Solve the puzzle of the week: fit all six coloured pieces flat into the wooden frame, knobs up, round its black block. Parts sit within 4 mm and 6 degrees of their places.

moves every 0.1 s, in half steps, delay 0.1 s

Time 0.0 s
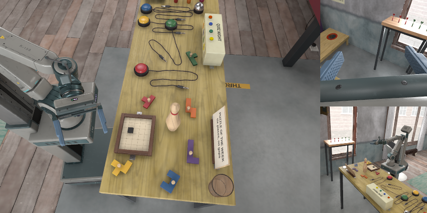C561 R441632302536518409411479460110e338604384

hold
R500496500
R500484500e500484500
R500468500e500466500
R500454500e500456500
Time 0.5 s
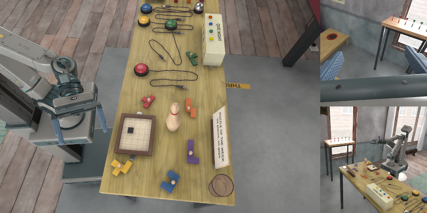C561 R441628302536518409411479460110e338601384

R500448500e498458500
R500450500e498458500
R500456500e500458500
R500458500e500458500
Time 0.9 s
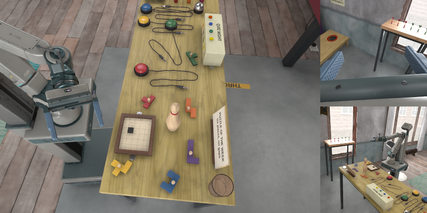C561 R441618302536519409411479460110e337592384

R500460500e500458500
R500458500e500458500
R500460498e502458500
R500468498e504456499
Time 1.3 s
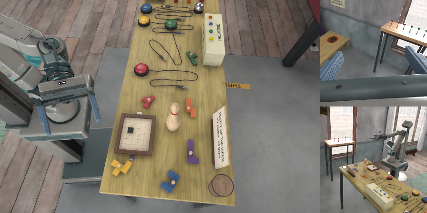C561 R441609302536518409411479460110e337583384

R500484500e504470499
hold
hold
hold
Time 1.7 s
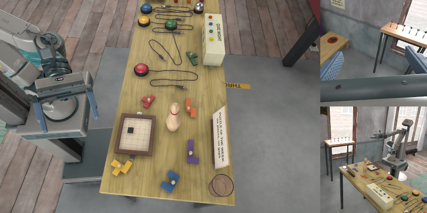C561 R441607302536518409411479460110e338579384

hold
R506508499502500500500
R514518497504500499492
R530536496508500500500
R542550494511498502491
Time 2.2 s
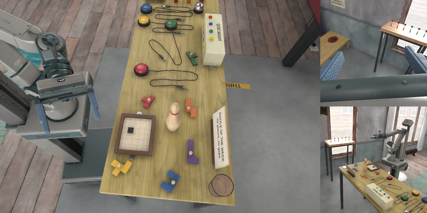C561 R443610301536520409411480460102e342577382

R554566493515498501500
R560576492516498501491
R564582491516498501500
R564582491519498502491
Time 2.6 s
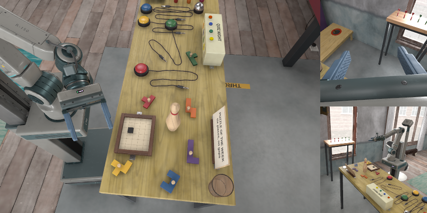C561 R454624300537530412411483457084e358572376

R564580491519496502500
R564580491516496501490
R564582493516496501500
R564582493519496502497
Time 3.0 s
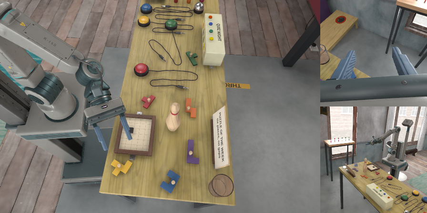C561 R468642298538541418412488453065e377570368

R564580493519496502500
R564580491516496501500
R564582491516496501500
R564582491517496503500
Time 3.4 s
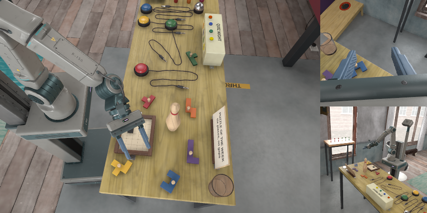C561 R482660296540552425414493450062e397573361

R564580493517496503500
R564578493517494503500
R556570495515494501500
R546560495513496502500
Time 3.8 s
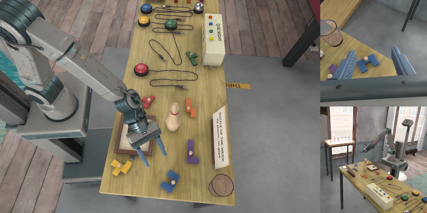C561 R496677294541562433416498446062e414579354

R532542498
R520524498504498501500
R510510500
hold
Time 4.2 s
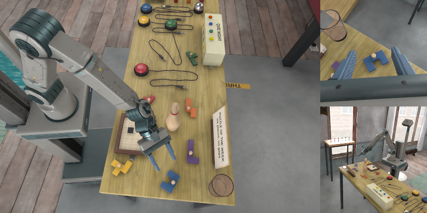C561 R502685294541566437417500445062e420583351

R500500500
hold
hold
R502508498
R503522495
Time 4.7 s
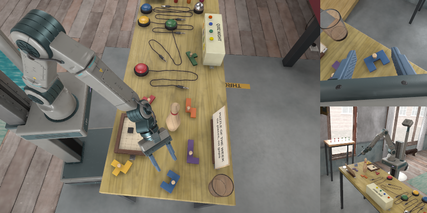C561 R502685294542566437417500445062e421583351

R508544490
R513562485
R517580482
R519588482e556554454
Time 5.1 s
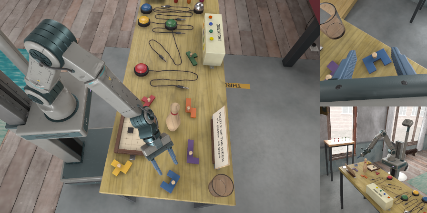C561 R505698291541566437417500445062e430590346

R517584482
R513572483
R508552490
R507530495500500498500
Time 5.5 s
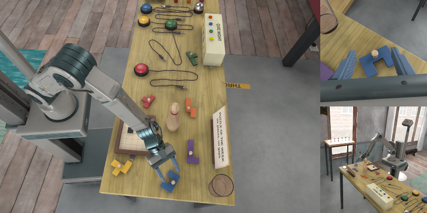C561 R508713287541566437416500445062e439600338

R504512497
hold
R498500500
hold
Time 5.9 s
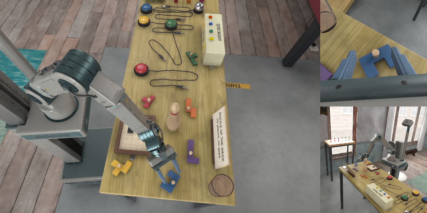C561 R508715287542565437416500445062e440601338

R500502500500500500491
R501506496
R502514491500500500491
R505524485
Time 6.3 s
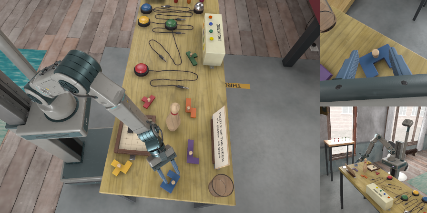C561 R508717286542565437416500445044e441602337

R509528482502500500492
R511530484
R509526486
R508522488
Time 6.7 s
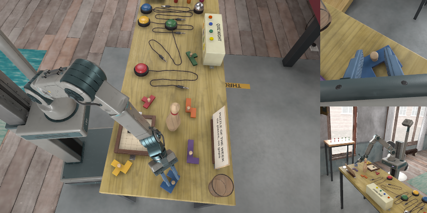C561 R510723283542566437416501445036e444608333

R506516491
R503510493
R501504496
hold
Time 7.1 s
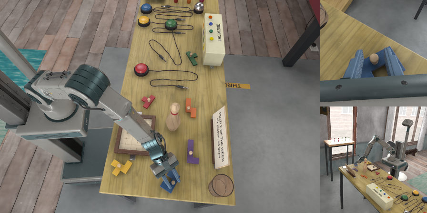C561 R511725281542566437416501445036e445610332

hold
R500500502500500500464
hold
hold
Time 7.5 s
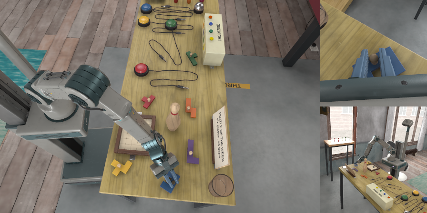C561 R511725281542566437416501445015e445610332

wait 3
R500492500
R500480500500498500500
R500462500500496500500
R498452500500490500500
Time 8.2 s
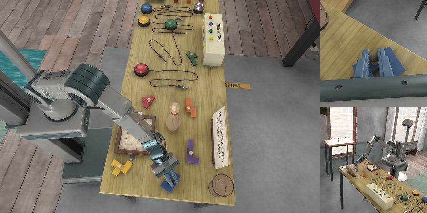C561 R511722281542566438417501444014e443607333

R500456500500482502500
R502470502502474502500
R504486501505466503500
R505496503505462505500
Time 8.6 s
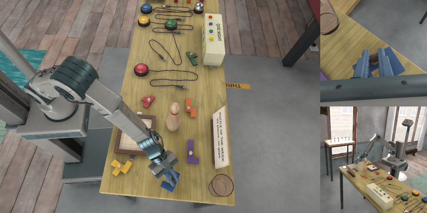C561 R511714282550567445426500433014e435601330

R503502504505460505500e450500433
R503502505505460505500e439508418
R503500504505460503500e433516411
R503500504502458502500
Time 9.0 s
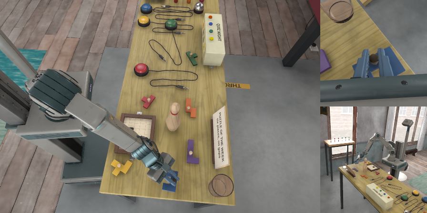C561 R512715282560571463448500415014e424603315

R503500505500458500500
R501500506500460498500
R499500506502460498500
R496498511502458498500
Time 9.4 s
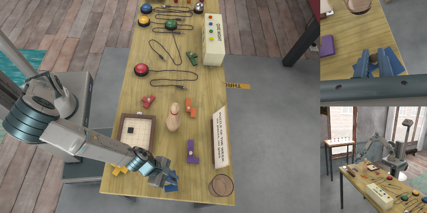C561 R512715283568571482475500403014e411609299

R484498524502458498500
R469500539501460496500
R454500554501460496500
R442500567502460498500
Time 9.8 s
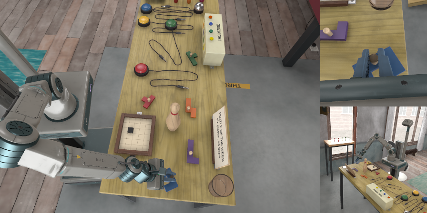C561 R507714289572570504505500400014e397616289

R435500574502460498500
R434500577502460498500e450498494
R431500575502460498500e462490502
R434500577502458498500e473482507
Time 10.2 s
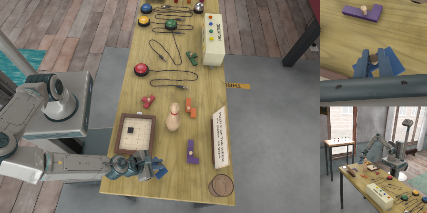C561 R494714304569568524533500406014e386616287

R431500575502458498500e487474515
R431500575502460500500e498468521
R431500575502460500500e507462527
R431500575502460500500e518460531
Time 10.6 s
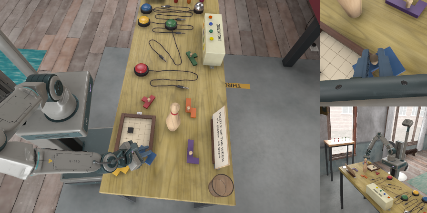C561 R479714320560567544560500420014e384610291

R431500573502460500500e523462532
R433500571502460500500e524466530
R441502561502466502500e518480521
R453506548500472502500
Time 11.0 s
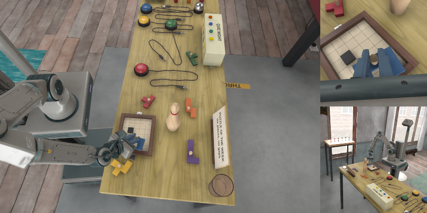C561 R465714335545566560580500440014e388604296

R469512531500482500500
R483516518500490500500
R493516507
R498512502
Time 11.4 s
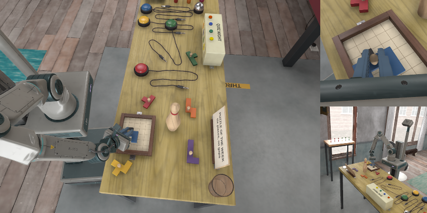C561 R459717341538566565586500450014e389605295

hold
hold
hold
R499504496
R499506494498500500500
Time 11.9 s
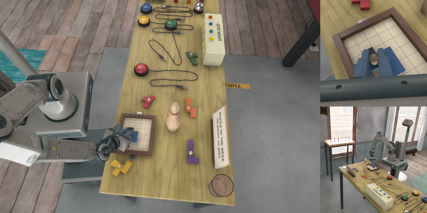C561 R459718341538566565586500450014e389606295

R499508496
R500508498
R500510500
R500512500
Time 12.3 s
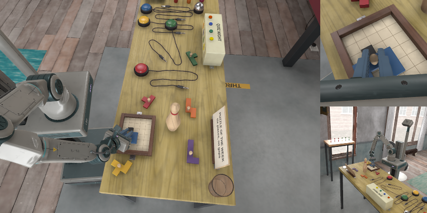C561 R459720341538566565586500450014e390607294

R502514500
R502512500
R500508500
R500506500
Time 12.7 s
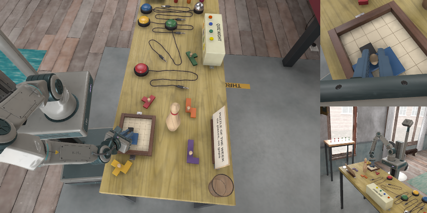C561 R459723341538566565586500450014e391609292

hold
hold
R500500500500500500513
hold
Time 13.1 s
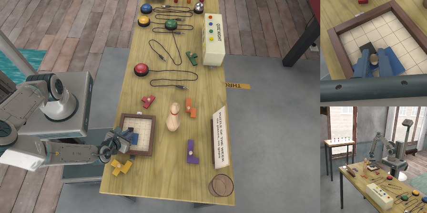C561 R459723341538566565586500450014e391610292

hold
hold
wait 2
R500494500
R500486502
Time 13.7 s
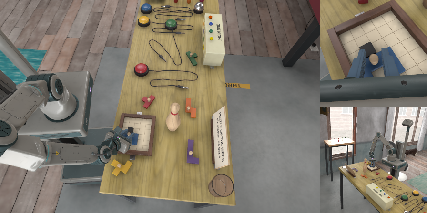C561 R459723341538566565586500450027e391609292

R502472508
R505462515500498500500
R515464532
R522474551498498500511
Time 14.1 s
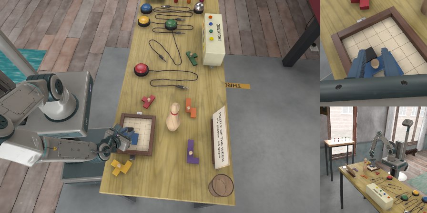C561 R460717343537567565587500450027e391604297

R532486569498498500500
R537494582498496500512
R540498588498496500500
R540500588498496500512
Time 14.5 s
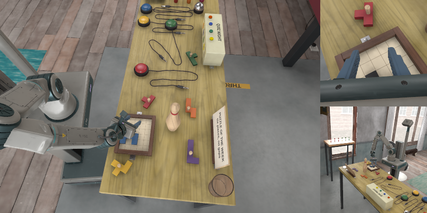C561 R467714358536568565588499452050e400604300

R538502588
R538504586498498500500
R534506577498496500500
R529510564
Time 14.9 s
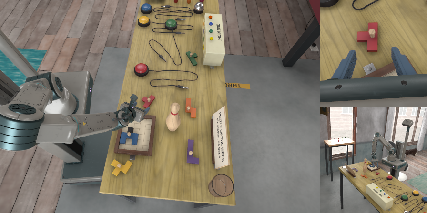C561 R476714377534569565589499454062e414609301

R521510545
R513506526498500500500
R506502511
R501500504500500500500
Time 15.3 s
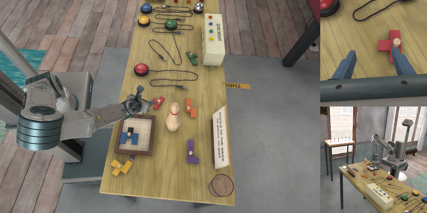C561 R480716385533569564589499455062e420612303

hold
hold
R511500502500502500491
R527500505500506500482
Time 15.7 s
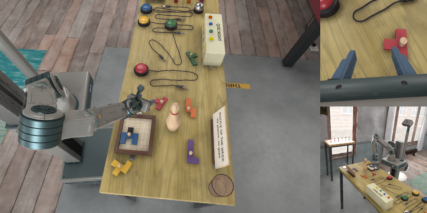C561 R480716386533569564589500455062e420612302

R551502508500514500500
R568506513500518498492
R567514511500520498500
R559524509502516498500
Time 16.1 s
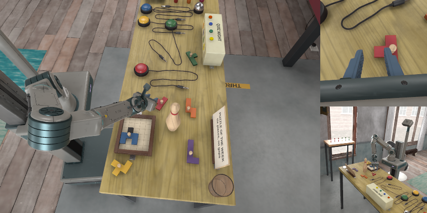C561 R491717388540569561584499446036e426620301

R538532505502510500500
R517536503500504500500
R504530501
R500518500
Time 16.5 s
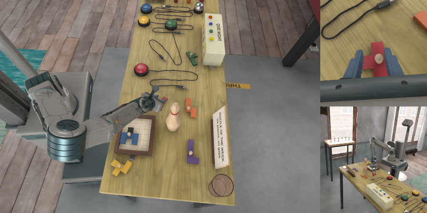C561 R498724389543569558581499441036e431631298

R500508500
hold
hold
R500500500500502500464
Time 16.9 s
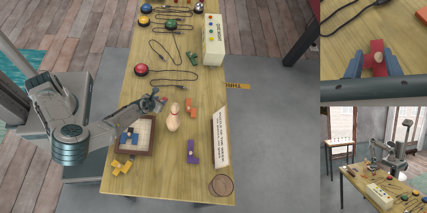C561 R498726389543569558581499441036e431633297

hold
hold
hold
hold
hold
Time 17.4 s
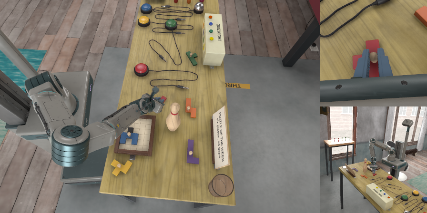C561 R498726389544569558580499440013e431633297

R500490500
R500480500
R500464500500504500500
R500454500500508500500
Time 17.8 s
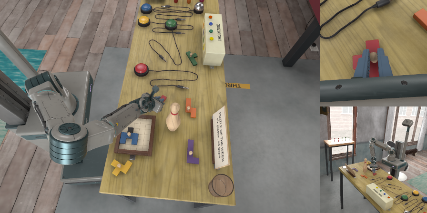C561 R498722389545569558580499439013e429629298

R500458498498516500500
R502468498496526503500
R504484497493532507500e501506496
R504494497492536510500e514500509
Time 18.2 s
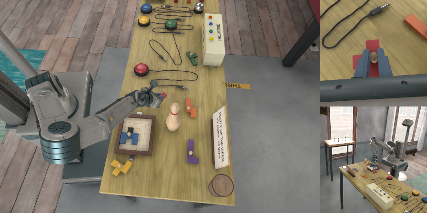C561 R498715388552571548568500427013e427627297

R504500499490536512500
R504502497489536515500
R504502497489534516500e530478539
R504502497491534516500
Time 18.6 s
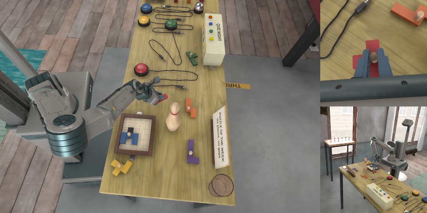C561 R499715388554580528547500412013e433624303

R503502495493536516500
R503500495495538513500
R501500496498538509500
R501500496499538504500e523500524
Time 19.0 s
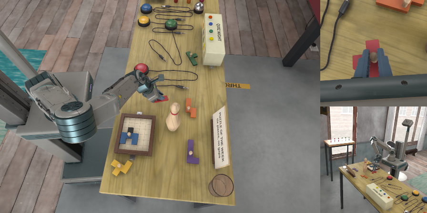C561 R499715387551585511521500402013e438621311

R501500496500538500500
R501500496500540498500
R499500496500540498500e526506525
R499500496499540496500
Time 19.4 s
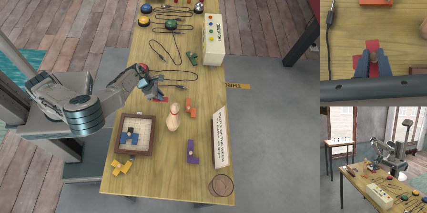C561 R499715386552585496493500400013e443622316

R499500494499538496500
R499500496499538494500
R497498495497540495500e525506534
R495498493497538495500
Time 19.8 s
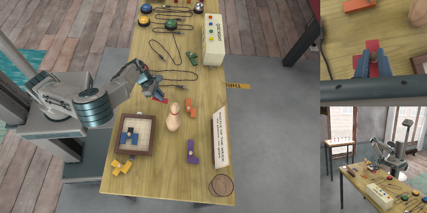C561 R499715385552583481464500407013e448622323

R487498488496538493500
R478498482496538493500
R464500475495538493500e512500520
R454500466495540493500e509500515
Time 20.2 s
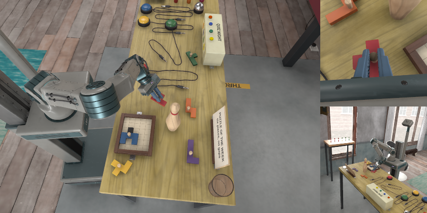C561 R494715382548580464440501420013e451622329

R450500463495540493500e506498511
R447498462493538495500e504498511
R447500462493538495500e504500509
R447500462493538495500e504500509
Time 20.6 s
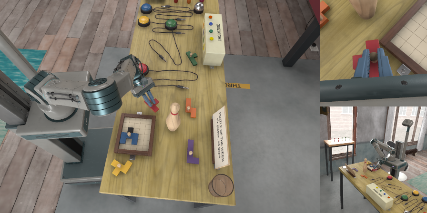C561 R483715374540576448420501440013e452622331

R448500464493540495500e505502507
R448498464493540497500e503500504
R446500464494540499500e499494506
R445500462494538499500e493476516
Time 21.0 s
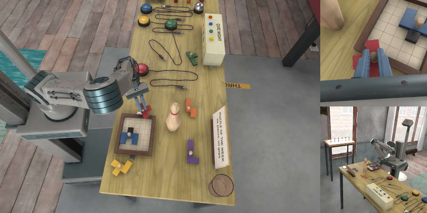C561 R472715366524572436406501466013e453622332

R446500464494538499500e492476512
R446498464496540499500e491488496
R446500464496540501500e492500481
R448500465498538500500
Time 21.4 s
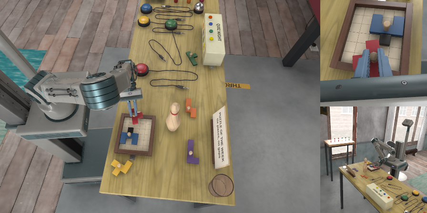C561 R460715358505570429400501494013e451619332

R455502470498534500500
R463506477498526500500
R476514484500516500500
R488518492500510500500
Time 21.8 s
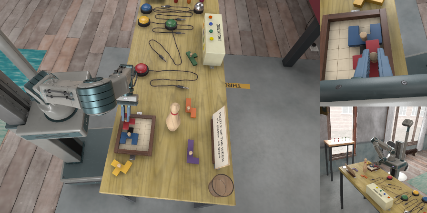C561 R453717353491569429401501513013e449619328

R495516497
R500512500
hold
hold
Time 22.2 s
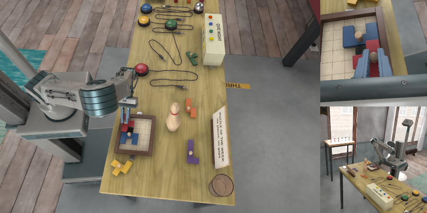C561 R452719353490569429401501515013e450621328

hold
R498502500
R496504501500500502500e503510493
R498506500
R500508500
R500510500
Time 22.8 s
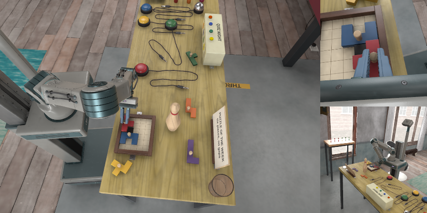C561 R452720353489569429401500515013e451623328

R498512500
R500514500
R500512500
R500508500
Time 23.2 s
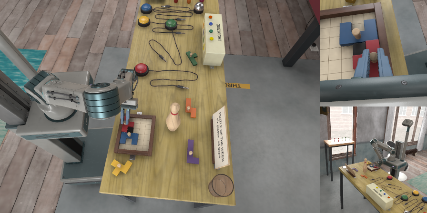C561 R452723353489569429401500515013e453625328

R500506500
hold
hold
R500502500502500500514
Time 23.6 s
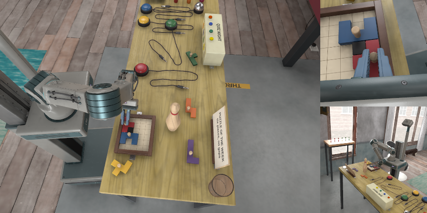C561 R452724353489569429401500515013e453625328

hold
hold
hold
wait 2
R500490500
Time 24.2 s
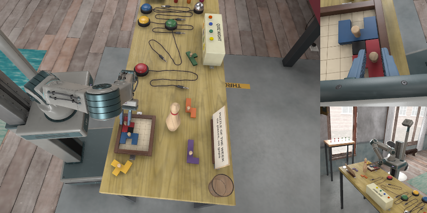C561 R452724353489570429401500515027e453625328

R500480502
R505468507498498500500
R513460516498494500500e492476510
R527464535498488500500e503484524
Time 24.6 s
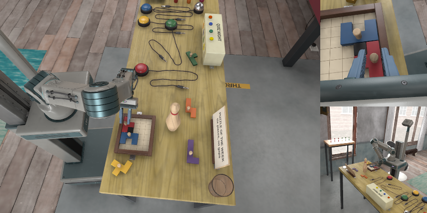C561 R453719354490569429401500514027e451621329

R541474553498482500512e515490546
R555488571498476500500e524482579
R563496581498472498511e528490588
R566498585498470498500e530508580
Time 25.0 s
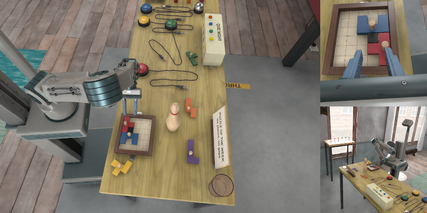C561 R462714366500569427400500500050e455618343

R566500585498470500512e527514572
R566500585498470500500e517500584
R564500587500468498500e511498584
R566498587500468498500e510508571
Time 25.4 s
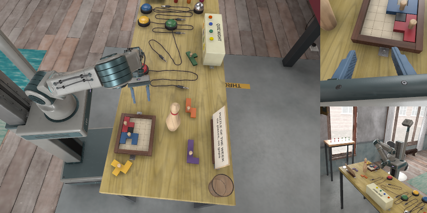C561 R476714384516567428402500478062e459619360

R566500585500470498500e512520561
R566500585498470498500e513522556
R566498587498470498500e511522555
R566500587500468498500e507522554
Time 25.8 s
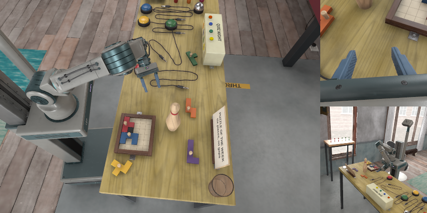C561 R490714403532566432410500457062e462624373

R566500587500468498500e504522552
R564498587500470498500e504522550
R564500587500470498500e504524550
R566500587500468498500e502524549
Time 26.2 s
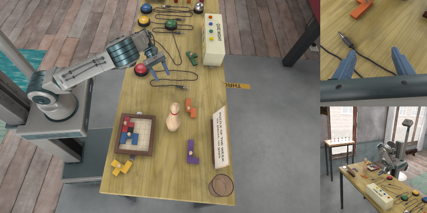C561 R504714421547565441421500438062e463629384

R566500587500468498500e499524547
R565500589500468498500e499528547
R565500589500468498500e499530545
R566500587499470496500e496530544
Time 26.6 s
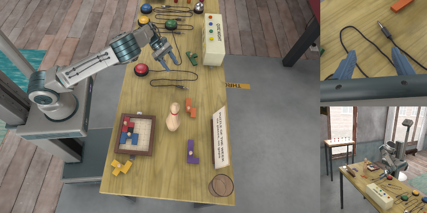C561 R518714440560564452437500422062e463635394

R566500587499470496500e495532544
R565500589500468498500e495534544
R562504587502468498500e494536542
R558508576502472498500e493536536
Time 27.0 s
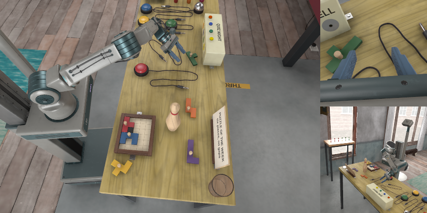C561 R531714459570563466456500410062e461642405

R549510564500476498500e495540534
R536510546500482498500
R522508528502490498500
R511504512
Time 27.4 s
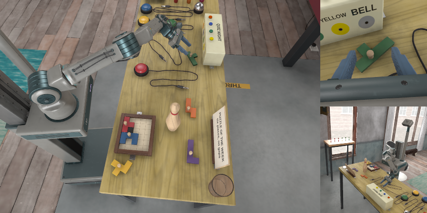C561 R540716471575562476470500405062e460649411

R502502502502498500500
hold
hold
R504508497500500500491
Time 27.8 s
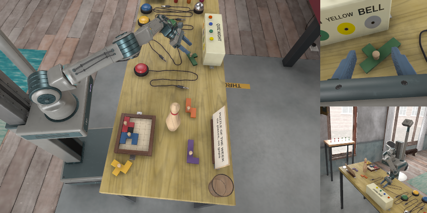C561 R541716472576561478471501404062e460649411

R507514496500500500482
R511522494
R515526491500500500492
R516528491
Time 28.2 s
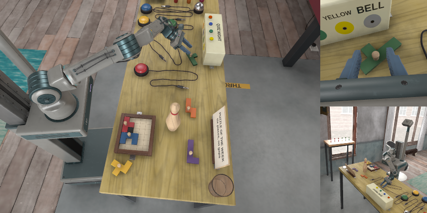C561 R543719471576562478471501404036e460652411

R517528493
R513522495
R510516498
R506510499
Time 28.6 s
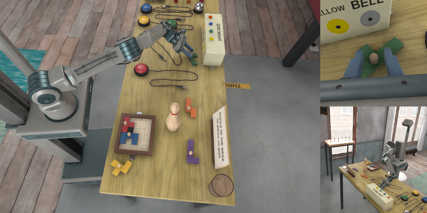C561 R546725469576562478471501404036e461656412

hold
R502500500
R500500500500500500464
R500500500
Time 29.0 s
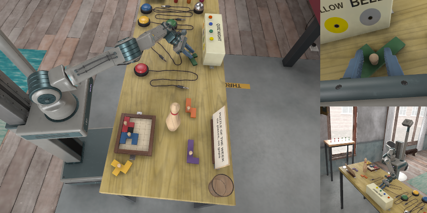C561 R547726469576561478471501404036e461657412

hold
hold
hold
hold
R500490500
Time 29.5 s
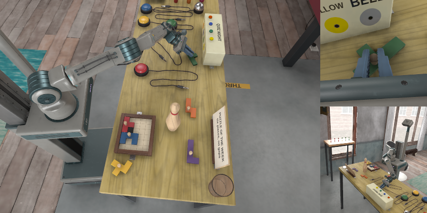C561 R547726469576562478471501404013e460657412

R500480498
R494462489500498500500e508468478
R487450478500496502500e513450461
R478444460500492502500e515428434
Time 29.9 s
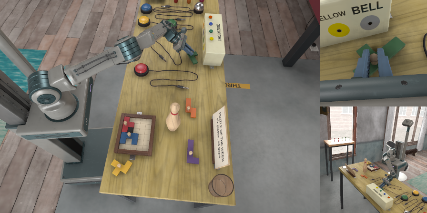C561 R546719467576562479473501404013e462650407

R466452442500488500500e514416416
R454468425500484500500e509414402
R448486415500482500500e502422398
R445496409500480502500e496432397
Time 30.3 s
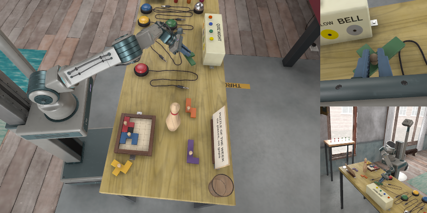C561 R537711453578561488484501401013e464633388

R445502407498480502500e490440400
R445502407498480502500e483444405
R443502409500480500500e478448409
R443502411500480500500e474454409
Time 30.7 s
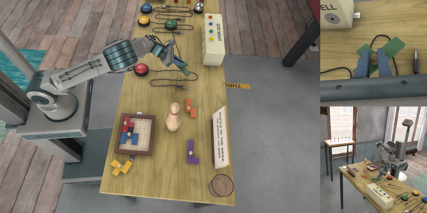C561 R525711434579561499499500400013e460621367

R445502411500480500500e470460410
R445502411500480502500e465464409
R445500411500480502500e462468410
R445500411500482500500e457472409
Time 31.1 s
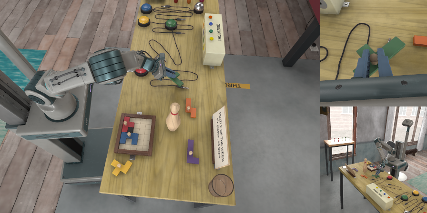C561 R513711415578561511514500401013e453613348

R445502411500480500500e451478408
R443502411500480500500e442480405
R443500411500480500500e437488400
R446502415500480500500e430516373
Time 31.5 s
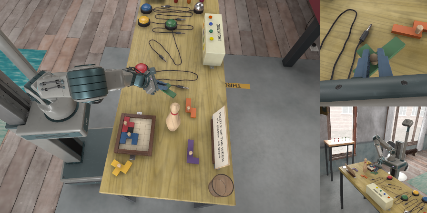C561 R501711396576561522528500404013e441609328

R449502418500480502500e417560339
R449500416500482500500e394586325
R448496413502482500500e367582345
R446498413502480500500e352560381
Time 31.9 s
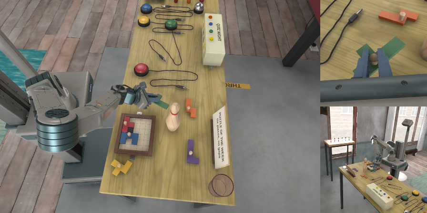C561 R490712378572562532541500409013e419622295

R446500413500478500500e346538415
R445502411500480500500e348520443
R445502409500480500500e357502468
R445500411500480500500e374480493
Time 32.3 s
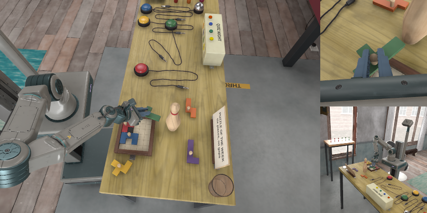C561 R478712359566562543554500416013e388627281

R445500411500480500500
R445502411500480500500e426440529
R443502411500478500500e457430539
R449500418500480500500e484432542
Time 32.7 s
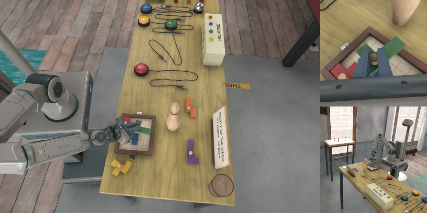C561 R466712340560561552566499425013e370616286

R455502427500482500500e506442540
R467510445500488500500e517464525
R478518464500492502500e522484510
R490524482e524500499
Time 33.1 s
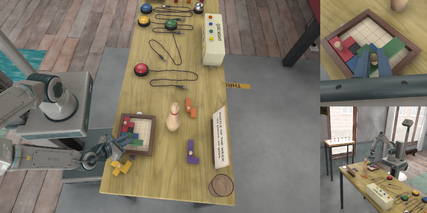C561 R459714327554561557573499432013e372608292

R497530495500498500500e525510493
R500526500
R500516500
R500508500
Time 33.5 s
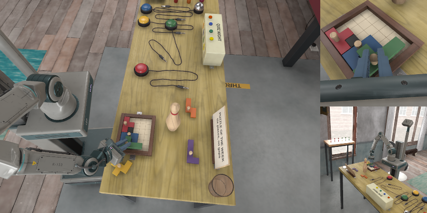C561 R458718326554561558574499432013e376611290

hold
hold
hold
R500500498
R499502496
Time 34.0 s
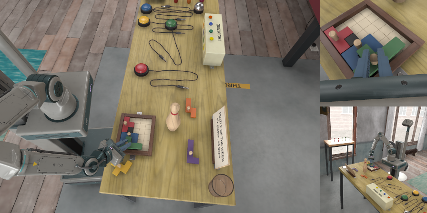C561 R458719326554561558574499432013e376611290

R500506498
R500508500
R500510500
R500512500
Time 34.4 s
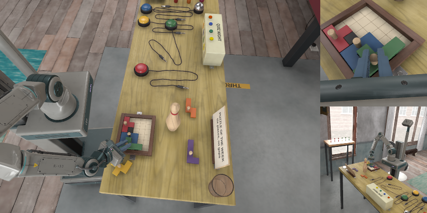C561 R458721326554561558574499432013e376613289

R500512500
R500510500
R500508500
R500508500
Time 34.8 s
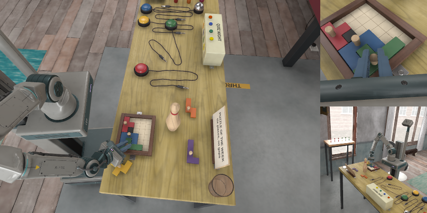C561 R458723326554561558574499432013e376615287

hold
hold
hold
R500500500500500500514
hold
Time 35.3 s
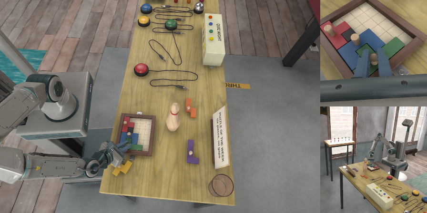C561 R458723326554561558574499432018e376615287

hold
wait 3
R500492500
R500484500
R499470496498502500500
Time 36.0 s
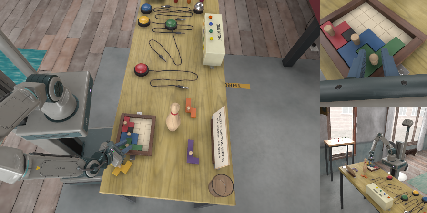C561 R458722326554561558574499432027e376614288

R496460493498506500500
R491462487498514502500
R488474480498522502512
R485486468498528502500
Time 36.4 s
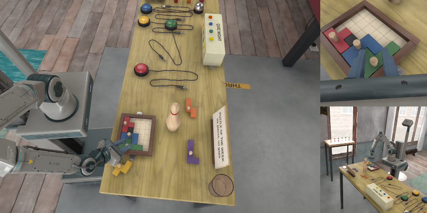C561 R457715324557563553568499427027e371606294

R482494463498532502512
R480498463499536504500
R480502461497536505511
R480502461497536505500
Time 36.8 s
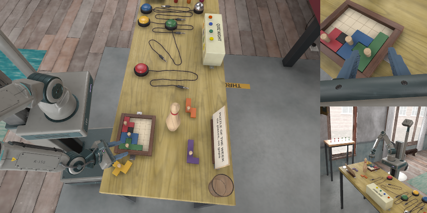C561 R453714316567565537549500413062e359606296

R480502461497536505500
R480502461499536504500
R480504461499536504500
R483508465499532504500
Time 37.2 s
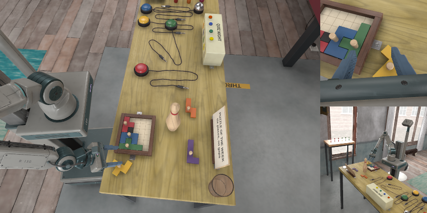C561 R449714308572567518524500403062e342614295

R484510471498526502500
R490508480498518502500
R493506487500512502500
hold
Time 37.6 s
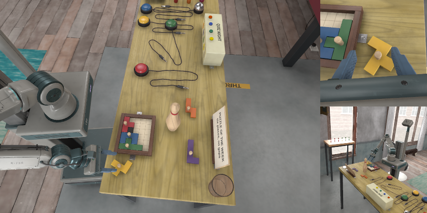C561 R446716302572569505507500400062e331626294

hold
hold
R502506500498500500492
R505514497498500500483
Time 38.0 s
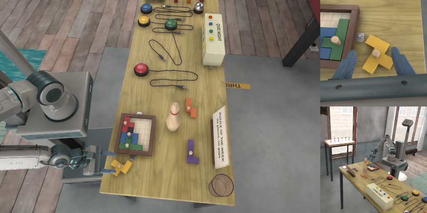C561 R446717302572569504506500400062e330628294

R512522498
R516526497500500500491
R518528498
R518526498
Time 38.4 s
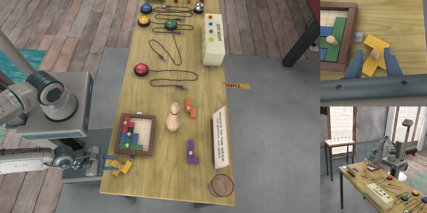C561 R448721301572569503506499400036e331637289

R515522501
R511516502
R506510501
hold
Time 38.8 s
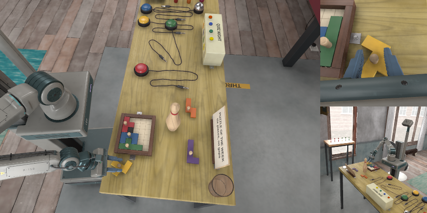C561 R451726301572569504505499400036e332643286

hold
R500500500500500498464
hold
hold
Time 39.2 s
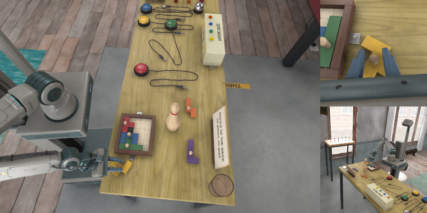C561 R451726301572569503505499400015e332644286

hold
hold
hold
R500492500
R500480500
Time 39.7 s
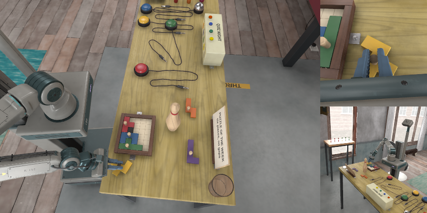C561 R451726301572569503505499400013e332644286

R501460504500496500500
R502448510500490502500
R506448519500482502500
R509458527500474500500
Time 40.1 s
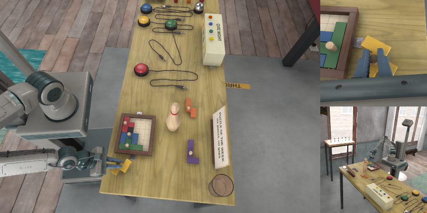C561 R451717302572569507510499401013e339623291

R511472533500466500500
R511486536500462500500
R512494538500460500500
R510498539502460500500
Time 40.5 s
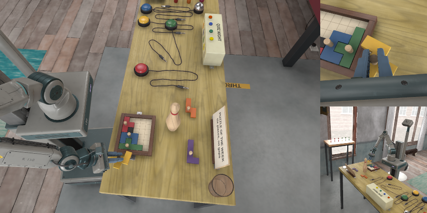C561 R454712310568569524535499406013e362601300

R508500539502460500500
R510500539500460500500
R510500539500460500500
R509500537500462500500
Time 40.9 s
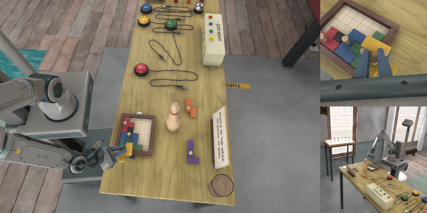C561 R456712318558569543561499420013e376597302

R509500537500462500500
R507500537500460500500
R509500537500460500500
R509500537500460500500
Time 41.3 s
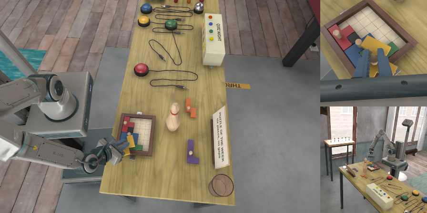C561 R458712326543569558581499441013e387598302

R508500539500460502500e561500510
R507500537500460500500e567498519
R509500537500460500500e568498523
R509498537500460500500e559504521
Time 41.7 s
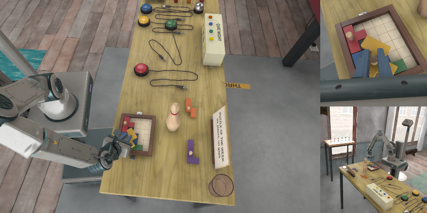C561 R460712334524569568595499467013e400598305

R509498535500460500500e560502525
R509500535500462500500e558504525
R509500535500462500500e556506524
R507500535500460500500e557506529
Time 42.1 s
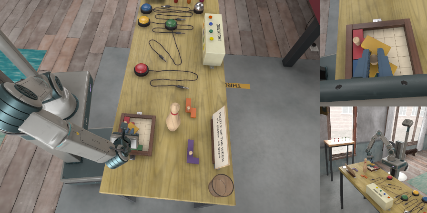C561 R462712342504569572600499496013e412599310

R507500533500460500500e555508530
R509500535500460500500e554508534
R509500533500462500500e555506538
R509500533500462500500e550508535
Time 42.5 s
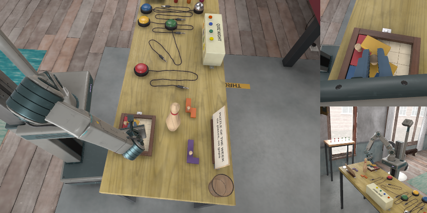C561 R463712349482569570597499525013e424600318

R508508529500466500500e545512530
R504518522500474500500e543516530
R503524514500484500500e537516523
R502528508500492500500e529516511
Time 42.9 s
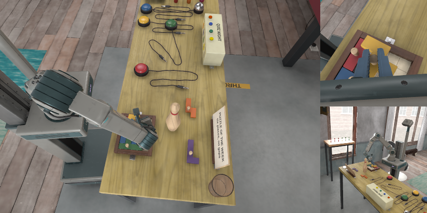C561 R465714355467569564589499546013e433603324

R500524502e519514502
R500516500e508510498
R500506500500500498500
R500502500
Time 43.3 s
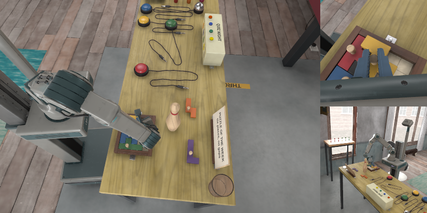C561 R465719355466569564588499548013e435605324

hold
hold
R500502500
R502504500
R502506500
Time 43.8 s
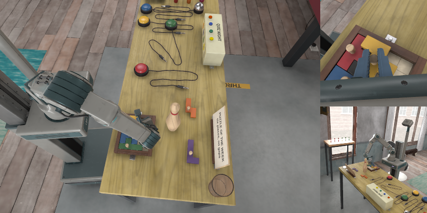C561 R465719355466570563588499548013e435606323

R500508500
R498510500
R500512500
R500512500
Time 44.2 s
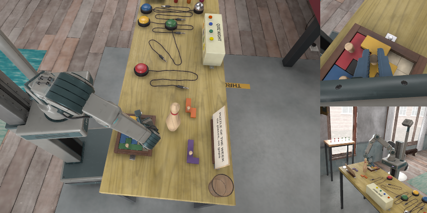C561 R465721355466569564588499548013e436607323

R500510500
R500508500
R500506500
R500504500
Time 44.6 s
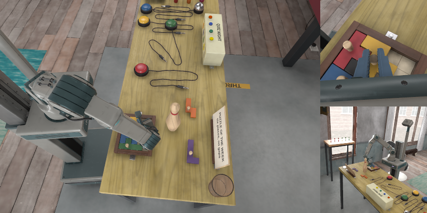C561 R465723355466570563588499548013e437608322

hold
hold
R500500500500498502514
hold
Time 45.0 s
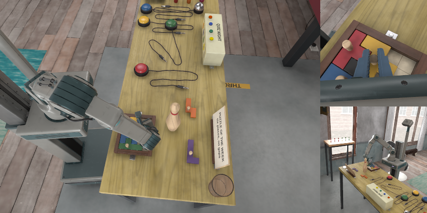C561 R465724355466569563587499548015e438609322

R500500500500500500500
hold
hold
hold
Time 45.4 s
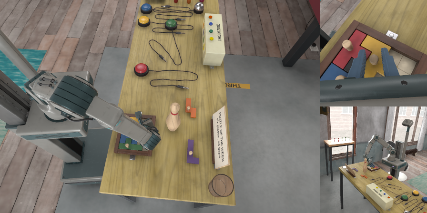C561 R465724355466569563587499548027e438609322

R500492500
R500482498
R507468495500502500500
R518460488500506500500
R536462478502514500500
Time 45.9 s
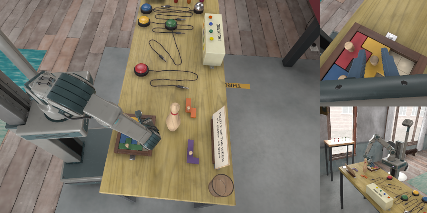C561 R466719354466569564588499547027e435605324

R555474467502520502512
R572488453502524502500
R583496447502528502512
R587500444502532500500
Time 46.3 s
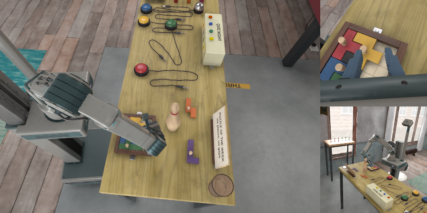C561 R479714346476568569594499534050e436609320

R589500443502532500511
R590500441502532500500e523544483
R590502441502532500500e529544494
R591502443502532500500e528544498
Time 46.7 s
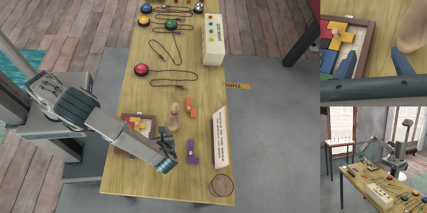C561 R498714334492567574599499511062e441618317

R589500443502532500500e527550493
R588500442502532500500
R589504443502532500500
R580508449502530500500
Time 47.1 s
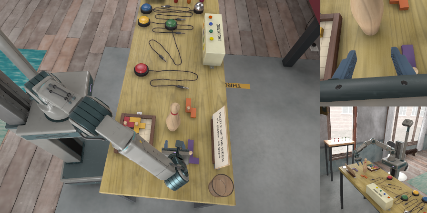C561 R516714322509566575599500488062e446630314

R567512458502524498500
R547512470500518498500
R529508482500510498500
R515504493500506500500
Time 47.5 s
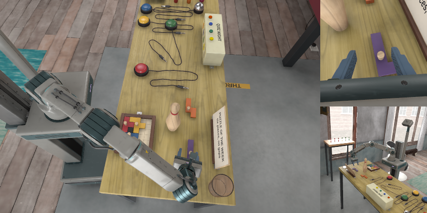C561 R529716313521565573596499473062e449639313

R506502499500502500500
R500500500
hold
hold
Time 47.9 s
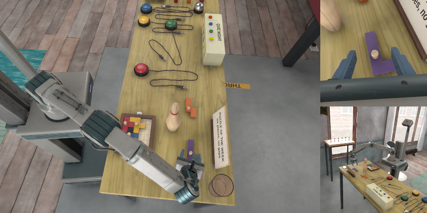C561 R530716313522565573596499472062e449640312

hold
R501506504500500500492
R504512507500500500483
R505522513
R505528517500500500491
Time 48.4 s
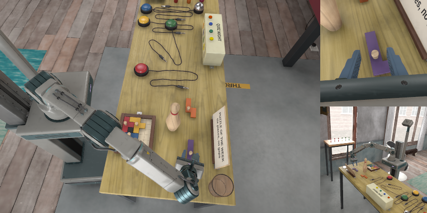C561 R530718314522565573596499472045e450641313

R505530517
R505526515
R505520513
R502516512
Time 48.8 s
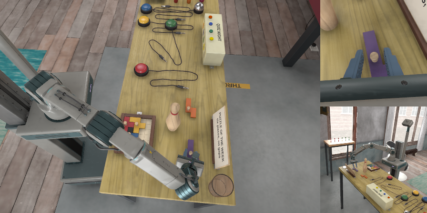C561 R531724317522565573596499472036e451644314

R502510508
R501506504
hold
hold
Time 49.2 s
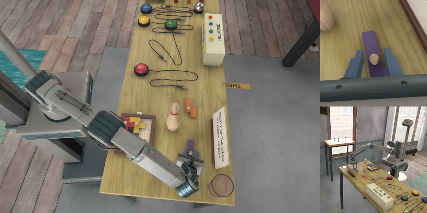C561 R532726319522565573596499472036e452645314

R500498500500500500464
hold
hold
R500500500
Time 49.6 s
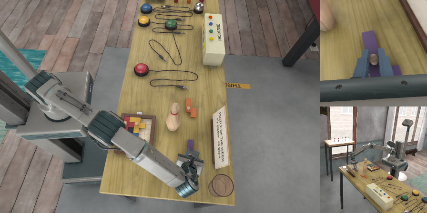C561 R532725319522565573596499472015e452644314

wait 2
R500490500
R500476500
R498454502500504500500
R495438505500510500500
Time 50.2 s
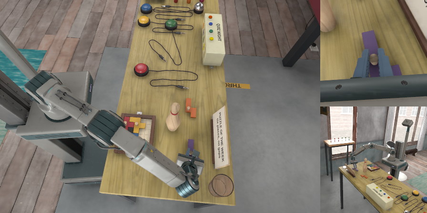C561 R532722319522565573596499471014e451640315

R491424506498518500500e466410505
R485422509498526500500
R482422512498534500500
R480424514496538503500
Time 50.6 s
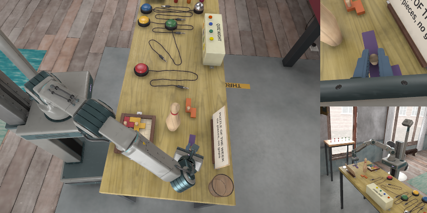C561 R530707320533565568590499457014e442619317

R480424514495538503500
R480424514495538505500
R480424514495538505500
R480426514493538507500
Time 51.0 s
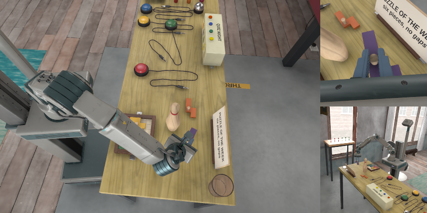C561 R526690323549568554574499433014e431598328

R482426514494538509500
R482426512494538509500
R482426512494538509500
R480426512494538509500
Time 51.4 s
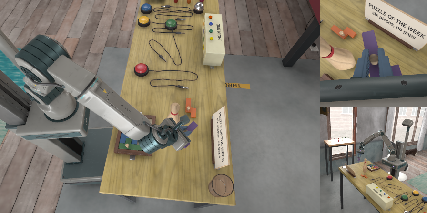C561 R522675326558574535552500415014e420584342

R482426512496538509500
R482428510496538509500
R480428510498538511500
R480426510498538511500
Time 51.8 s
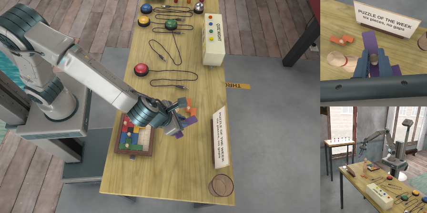C561 R517659329560579516527500404014e409576356

R480434512500540508500
R482448510499538506500
R485470507501530504500
R489486504501522504500
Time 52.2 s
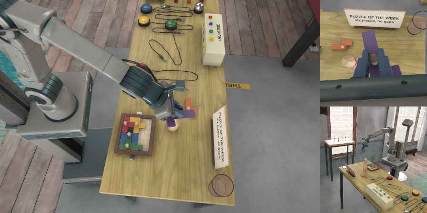C561 R513646331558582500500500400014e400573363

R491498504501518504500
R491498506500518502500
R491498506500518502500
R489500506500518502500
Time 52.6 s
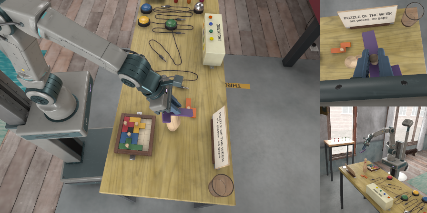C561 R511645332556583493486501401014e399573366

R489502506500518500500
R489502506500518500500
R489500504500518500500
R487500507498524500500
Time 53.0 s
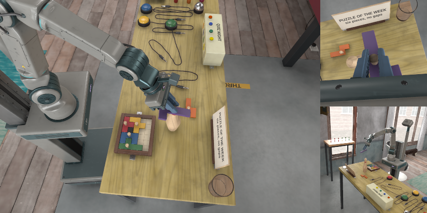C561 R509645333554583486473501404014e398573374

R483500507498528500500
R482500512498532498500e502512573
R477506509497536496500e508520592
R476512511497538495500e517534613
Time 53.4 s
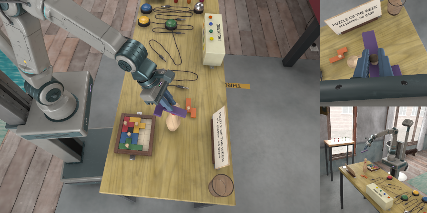C561 R505646335550582474453500411014e399575389

R476522513495538495500e525548626
R474534511495540495500e534564628
R473546509495540493500e540580629
R474554511493540493500e540592620
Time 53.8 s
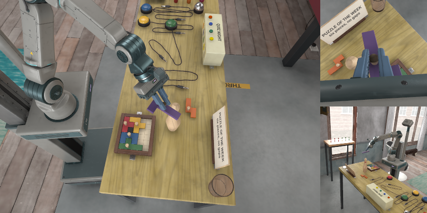C561 R500652338544579458430501428014e405588416

R476556513491538496500e537596605
R476558513491538496500e532596589
R474558511491538496500
R472556514491538496500
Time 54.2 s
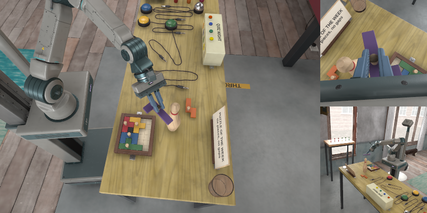C561 R495664341533575442413501450014e412608436

R475556515491538498500
R475556515491540498500
R474558513491540498500
R475558515492538500500
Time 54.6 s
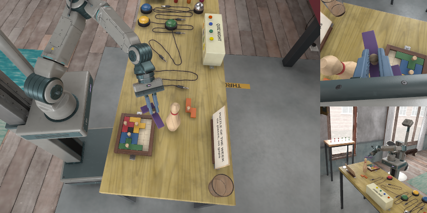C561 R489676344517570430403500477014e417633448

R475558515492538500500
R475558515494540501500
R476558515496538501500
R478558515498534500500
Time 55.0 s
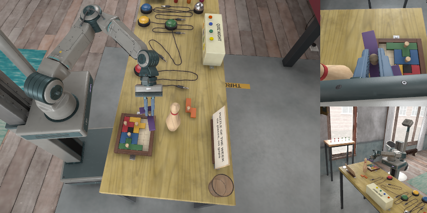C561 R484689347496566425400500506014e422652451

R482560512500528500500
R487560509500520500500
R493558504500512500500
R496558501
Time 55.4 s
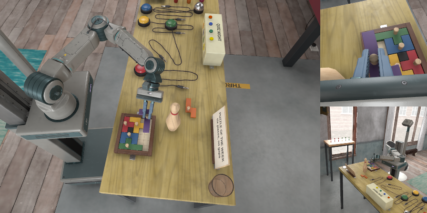C561 R480702349482565426403500524014e425663450

R498560500
R500556500
R502550500
R502542500
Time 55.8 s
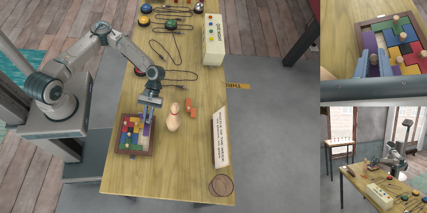C561 R480714349481565426403500525014e425669450

R500528500
R500516500
hold
R500502500
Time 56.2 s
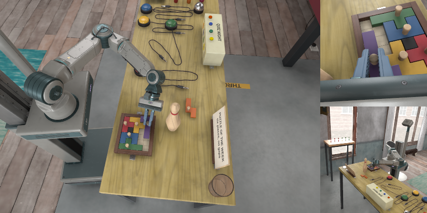C561 R480719349481565427403500525014e425671450

hold
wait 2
R500502500498500500500
R500504500
R500506500
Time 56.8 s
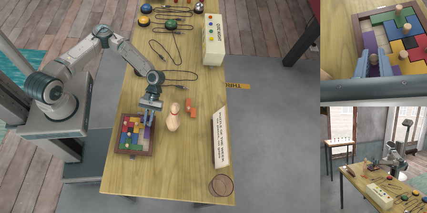C561 R480720350481565426403500525014e425672450

R500510498
R500514498
R500514500
R500510500
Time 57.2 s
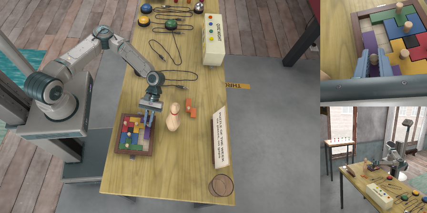C561 R480722349481565426403500525014e425673450

R500508500
R500506500
hold
hold
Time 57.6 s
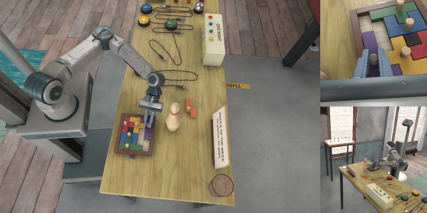C561 R480724349481565426403500525014e425674450

hold
R500500500500500500513
hold
hold
hold
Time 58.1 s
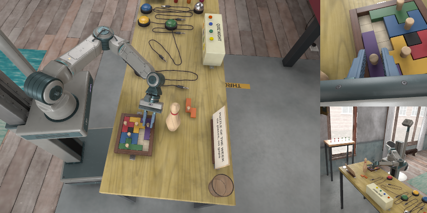C561 R480724350481565426403500525027e425674450

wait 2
R500474500
R500444500
R502418500500498500500
R504404501
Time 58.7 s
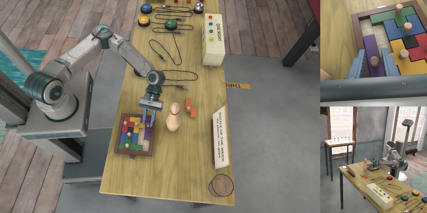C561 R480716350481565426403500524027e425668450

R509398506500496500500
R514398509500494500511
R518398511500492500500
R525400511500492500521
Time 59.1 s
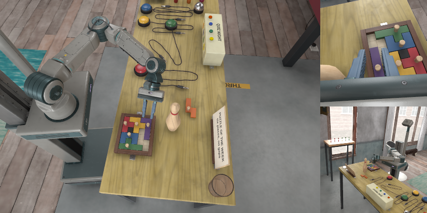C561 R482694351484565425402500521039e423656451

R530402516500490500500
R537406521500486500511
R544410526500484500500
R555418528500480500500
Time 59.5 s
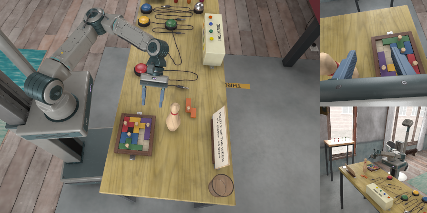C561 R489674355491565425401500512062e423646449

R566448536500476500500
R576486542500472500500
R572534543500474500500
R562568536500478500500e507524503
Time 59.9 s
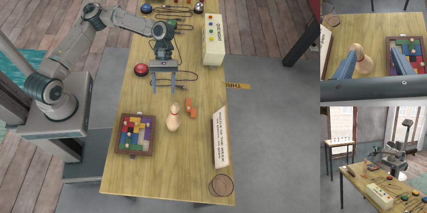C561 R503665363504565424400500494062e424643448

R555586530500480500500e505534505
R549590529500482500500e507538505
R546592527500482500500
R548590527500482500500
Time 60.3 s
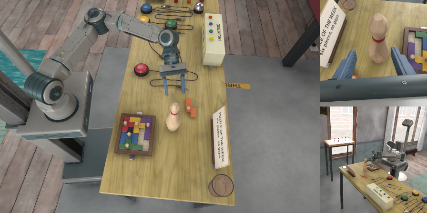C561 R515684370514565425402499481062e426651448

R548590527502482500500
R548590527502482500500
R546590527502482500500
R544586528500482500500
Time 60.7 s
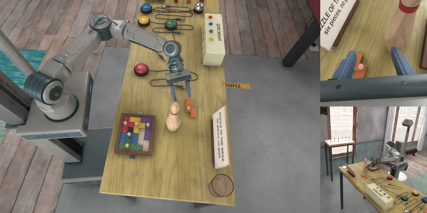C561 R525703376524566428405499468062e429660448

R537570523500486500500
R527550515500490500500
R514526507
hold
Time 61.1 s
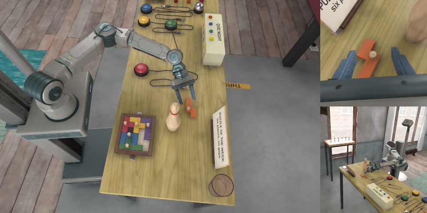C561 R532717380530566431408499460062e431667446

hold
hold
R501504496502500498492
R502512491502500498483
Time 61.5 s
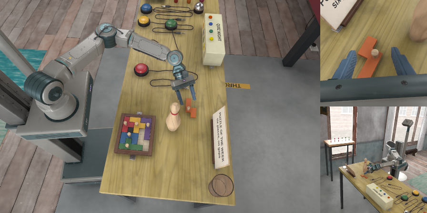C561 R532717380530566431409500460054e431667446

R503520485500500500500
R505528483500500500491
R506530480
R507526482
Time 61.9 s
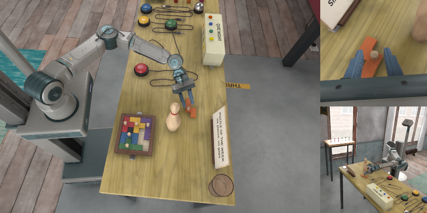C561 R533723377531566431408500460036e433670445

R507520486
R504516491
R503510493
R501506496
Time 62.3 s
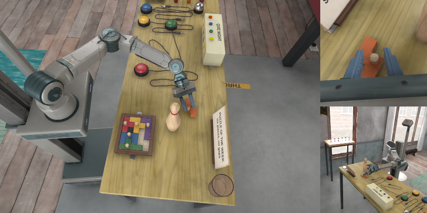C561 R534726375531566431408500460036e434672444

hold
hold
R500498500500500500464
hold
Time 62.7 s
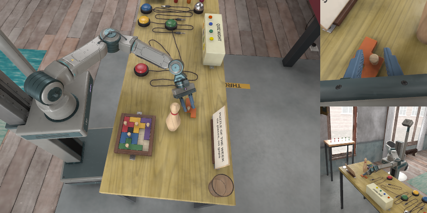C561 R534727374531566431409500460018e434672444

hold
hold
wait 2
R500476500
R500450500
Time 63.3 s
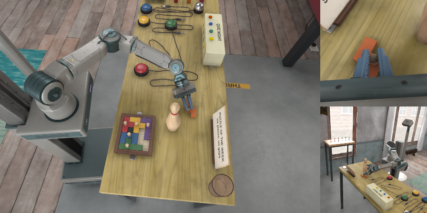C561 R534725374531566431409500460014e434671444

R498420500
R498404498
R495396497
R493394493
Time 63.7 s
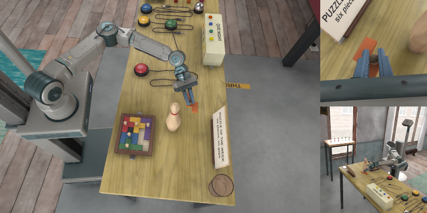C561 R534706374531566431409501460014e433660445

R488394490
R483398487
R476400482e485432497
R471402477e479434498
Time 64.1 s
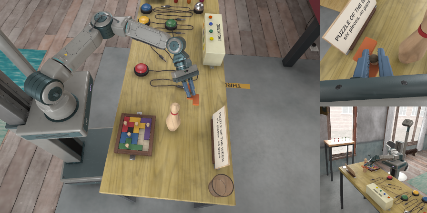C561 R530684372531566431409501459014e430646444

R464404473
R460408471
R454412466500500500500
R449416461
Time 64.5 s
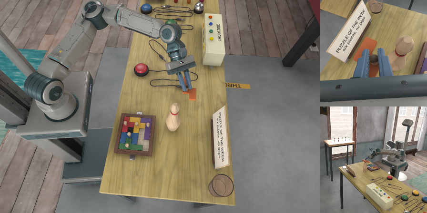C561 R522664366531566431409501459014e425634444

R443422458
R438432453500500500500
R428456447
R423484442e457456498
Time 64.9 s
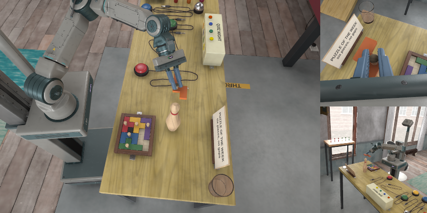C561 R509650356532566432409501459014e417622443

R426520446
R433552452
R443574458
R448584464
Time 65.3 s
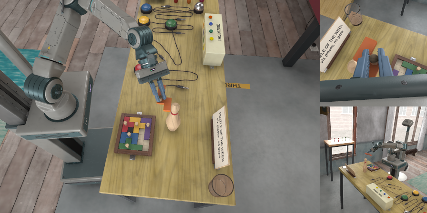C561 R495659345532566432409501459014e411618444

R450586465500498500500
R452586465
R452586465
R452588465e514466467
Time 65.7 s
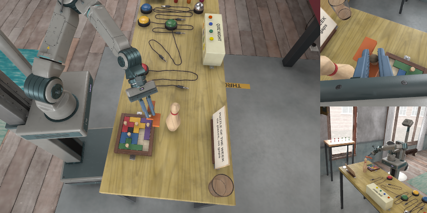C561 R484677337532566432409501458014e410615442

R455590468e524456454
R460592471
R467594476
R474598481
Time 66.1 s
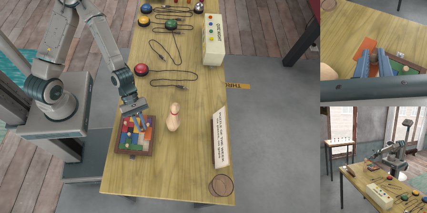C561 R476697331532565432409501458014e418606430

R483596487e575482418
R491592494e577508436
R496572501e561520459
R498546502e540518476
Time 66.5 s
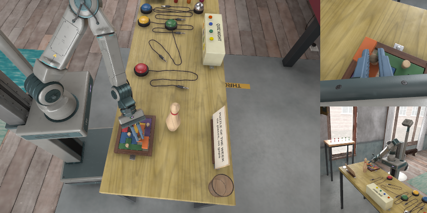C561 R473716329532565432409501459014e433606416

R500522500e518510488
Re505504495
hold
hold
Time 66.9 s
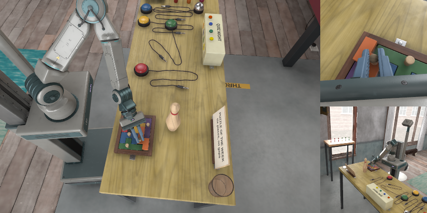C561 R473719329532566432409502458014e436607415

R500500498498498500500
R500502498
R498506498
R498508498
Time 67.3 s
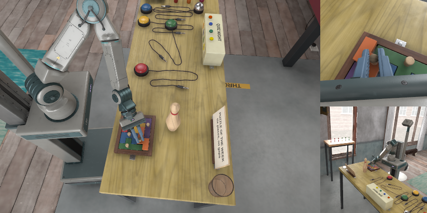C561 R473720329533565432409501458014e436608415

R500510500
R500512500
R500512500
R500512500
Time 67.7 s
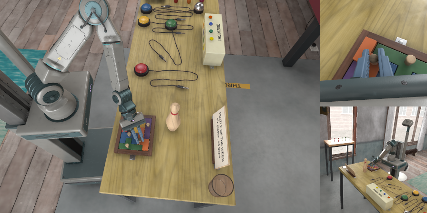C561 R473722329533565432409501458014e438609414

R500508500
R500506500
hold
hold
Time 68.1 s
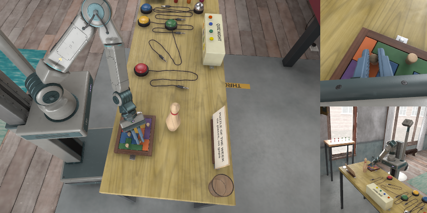C561 R473723329533565432409501458014e440610414

hold
R500500500500500500513
hold
hold
hold
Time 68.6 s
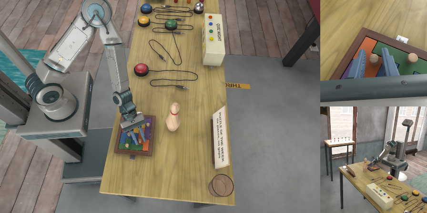C561 R473723329533565432409501458027e440610414

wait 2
R500472500
R500444498
R498416500e431456530
R498404500e416466549
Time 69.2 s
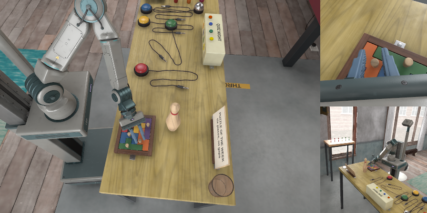C561 R473713328533565432409501458027e431604416

R497404507e413484562
R492418512500502500540e422506569
R488450523500502500540
R487480529498500500540
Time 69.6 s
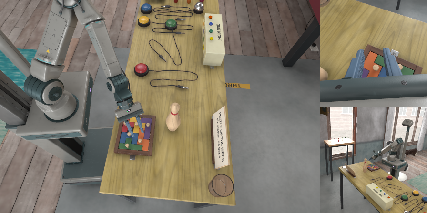C561 R471696331532566432409501458064e415603429

R489498525498500500540
R493500516498500500540
R495500507500500500540
R498500502500500500540
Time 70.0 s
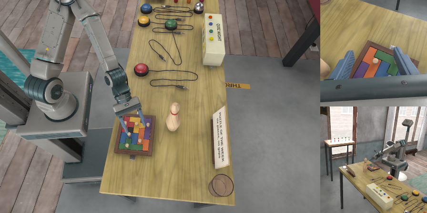C561 R470696335533565432409501458101e410606435

hold
hold
hold
hold
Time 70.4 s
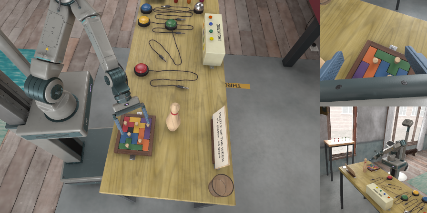C561 R470696336533565432409501458109e410606435

hold
hold
hold
hold
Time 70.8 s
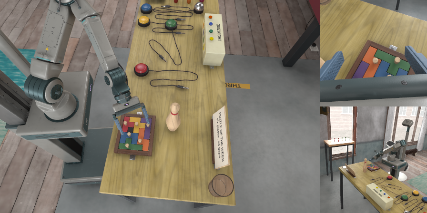C561 R470696335533565432409501458109e410606435

hold
hold
hold
hold
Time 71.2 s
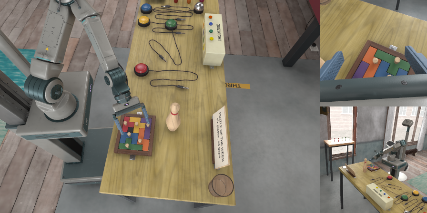C561 R470696335533565432409501458109e410606435

done
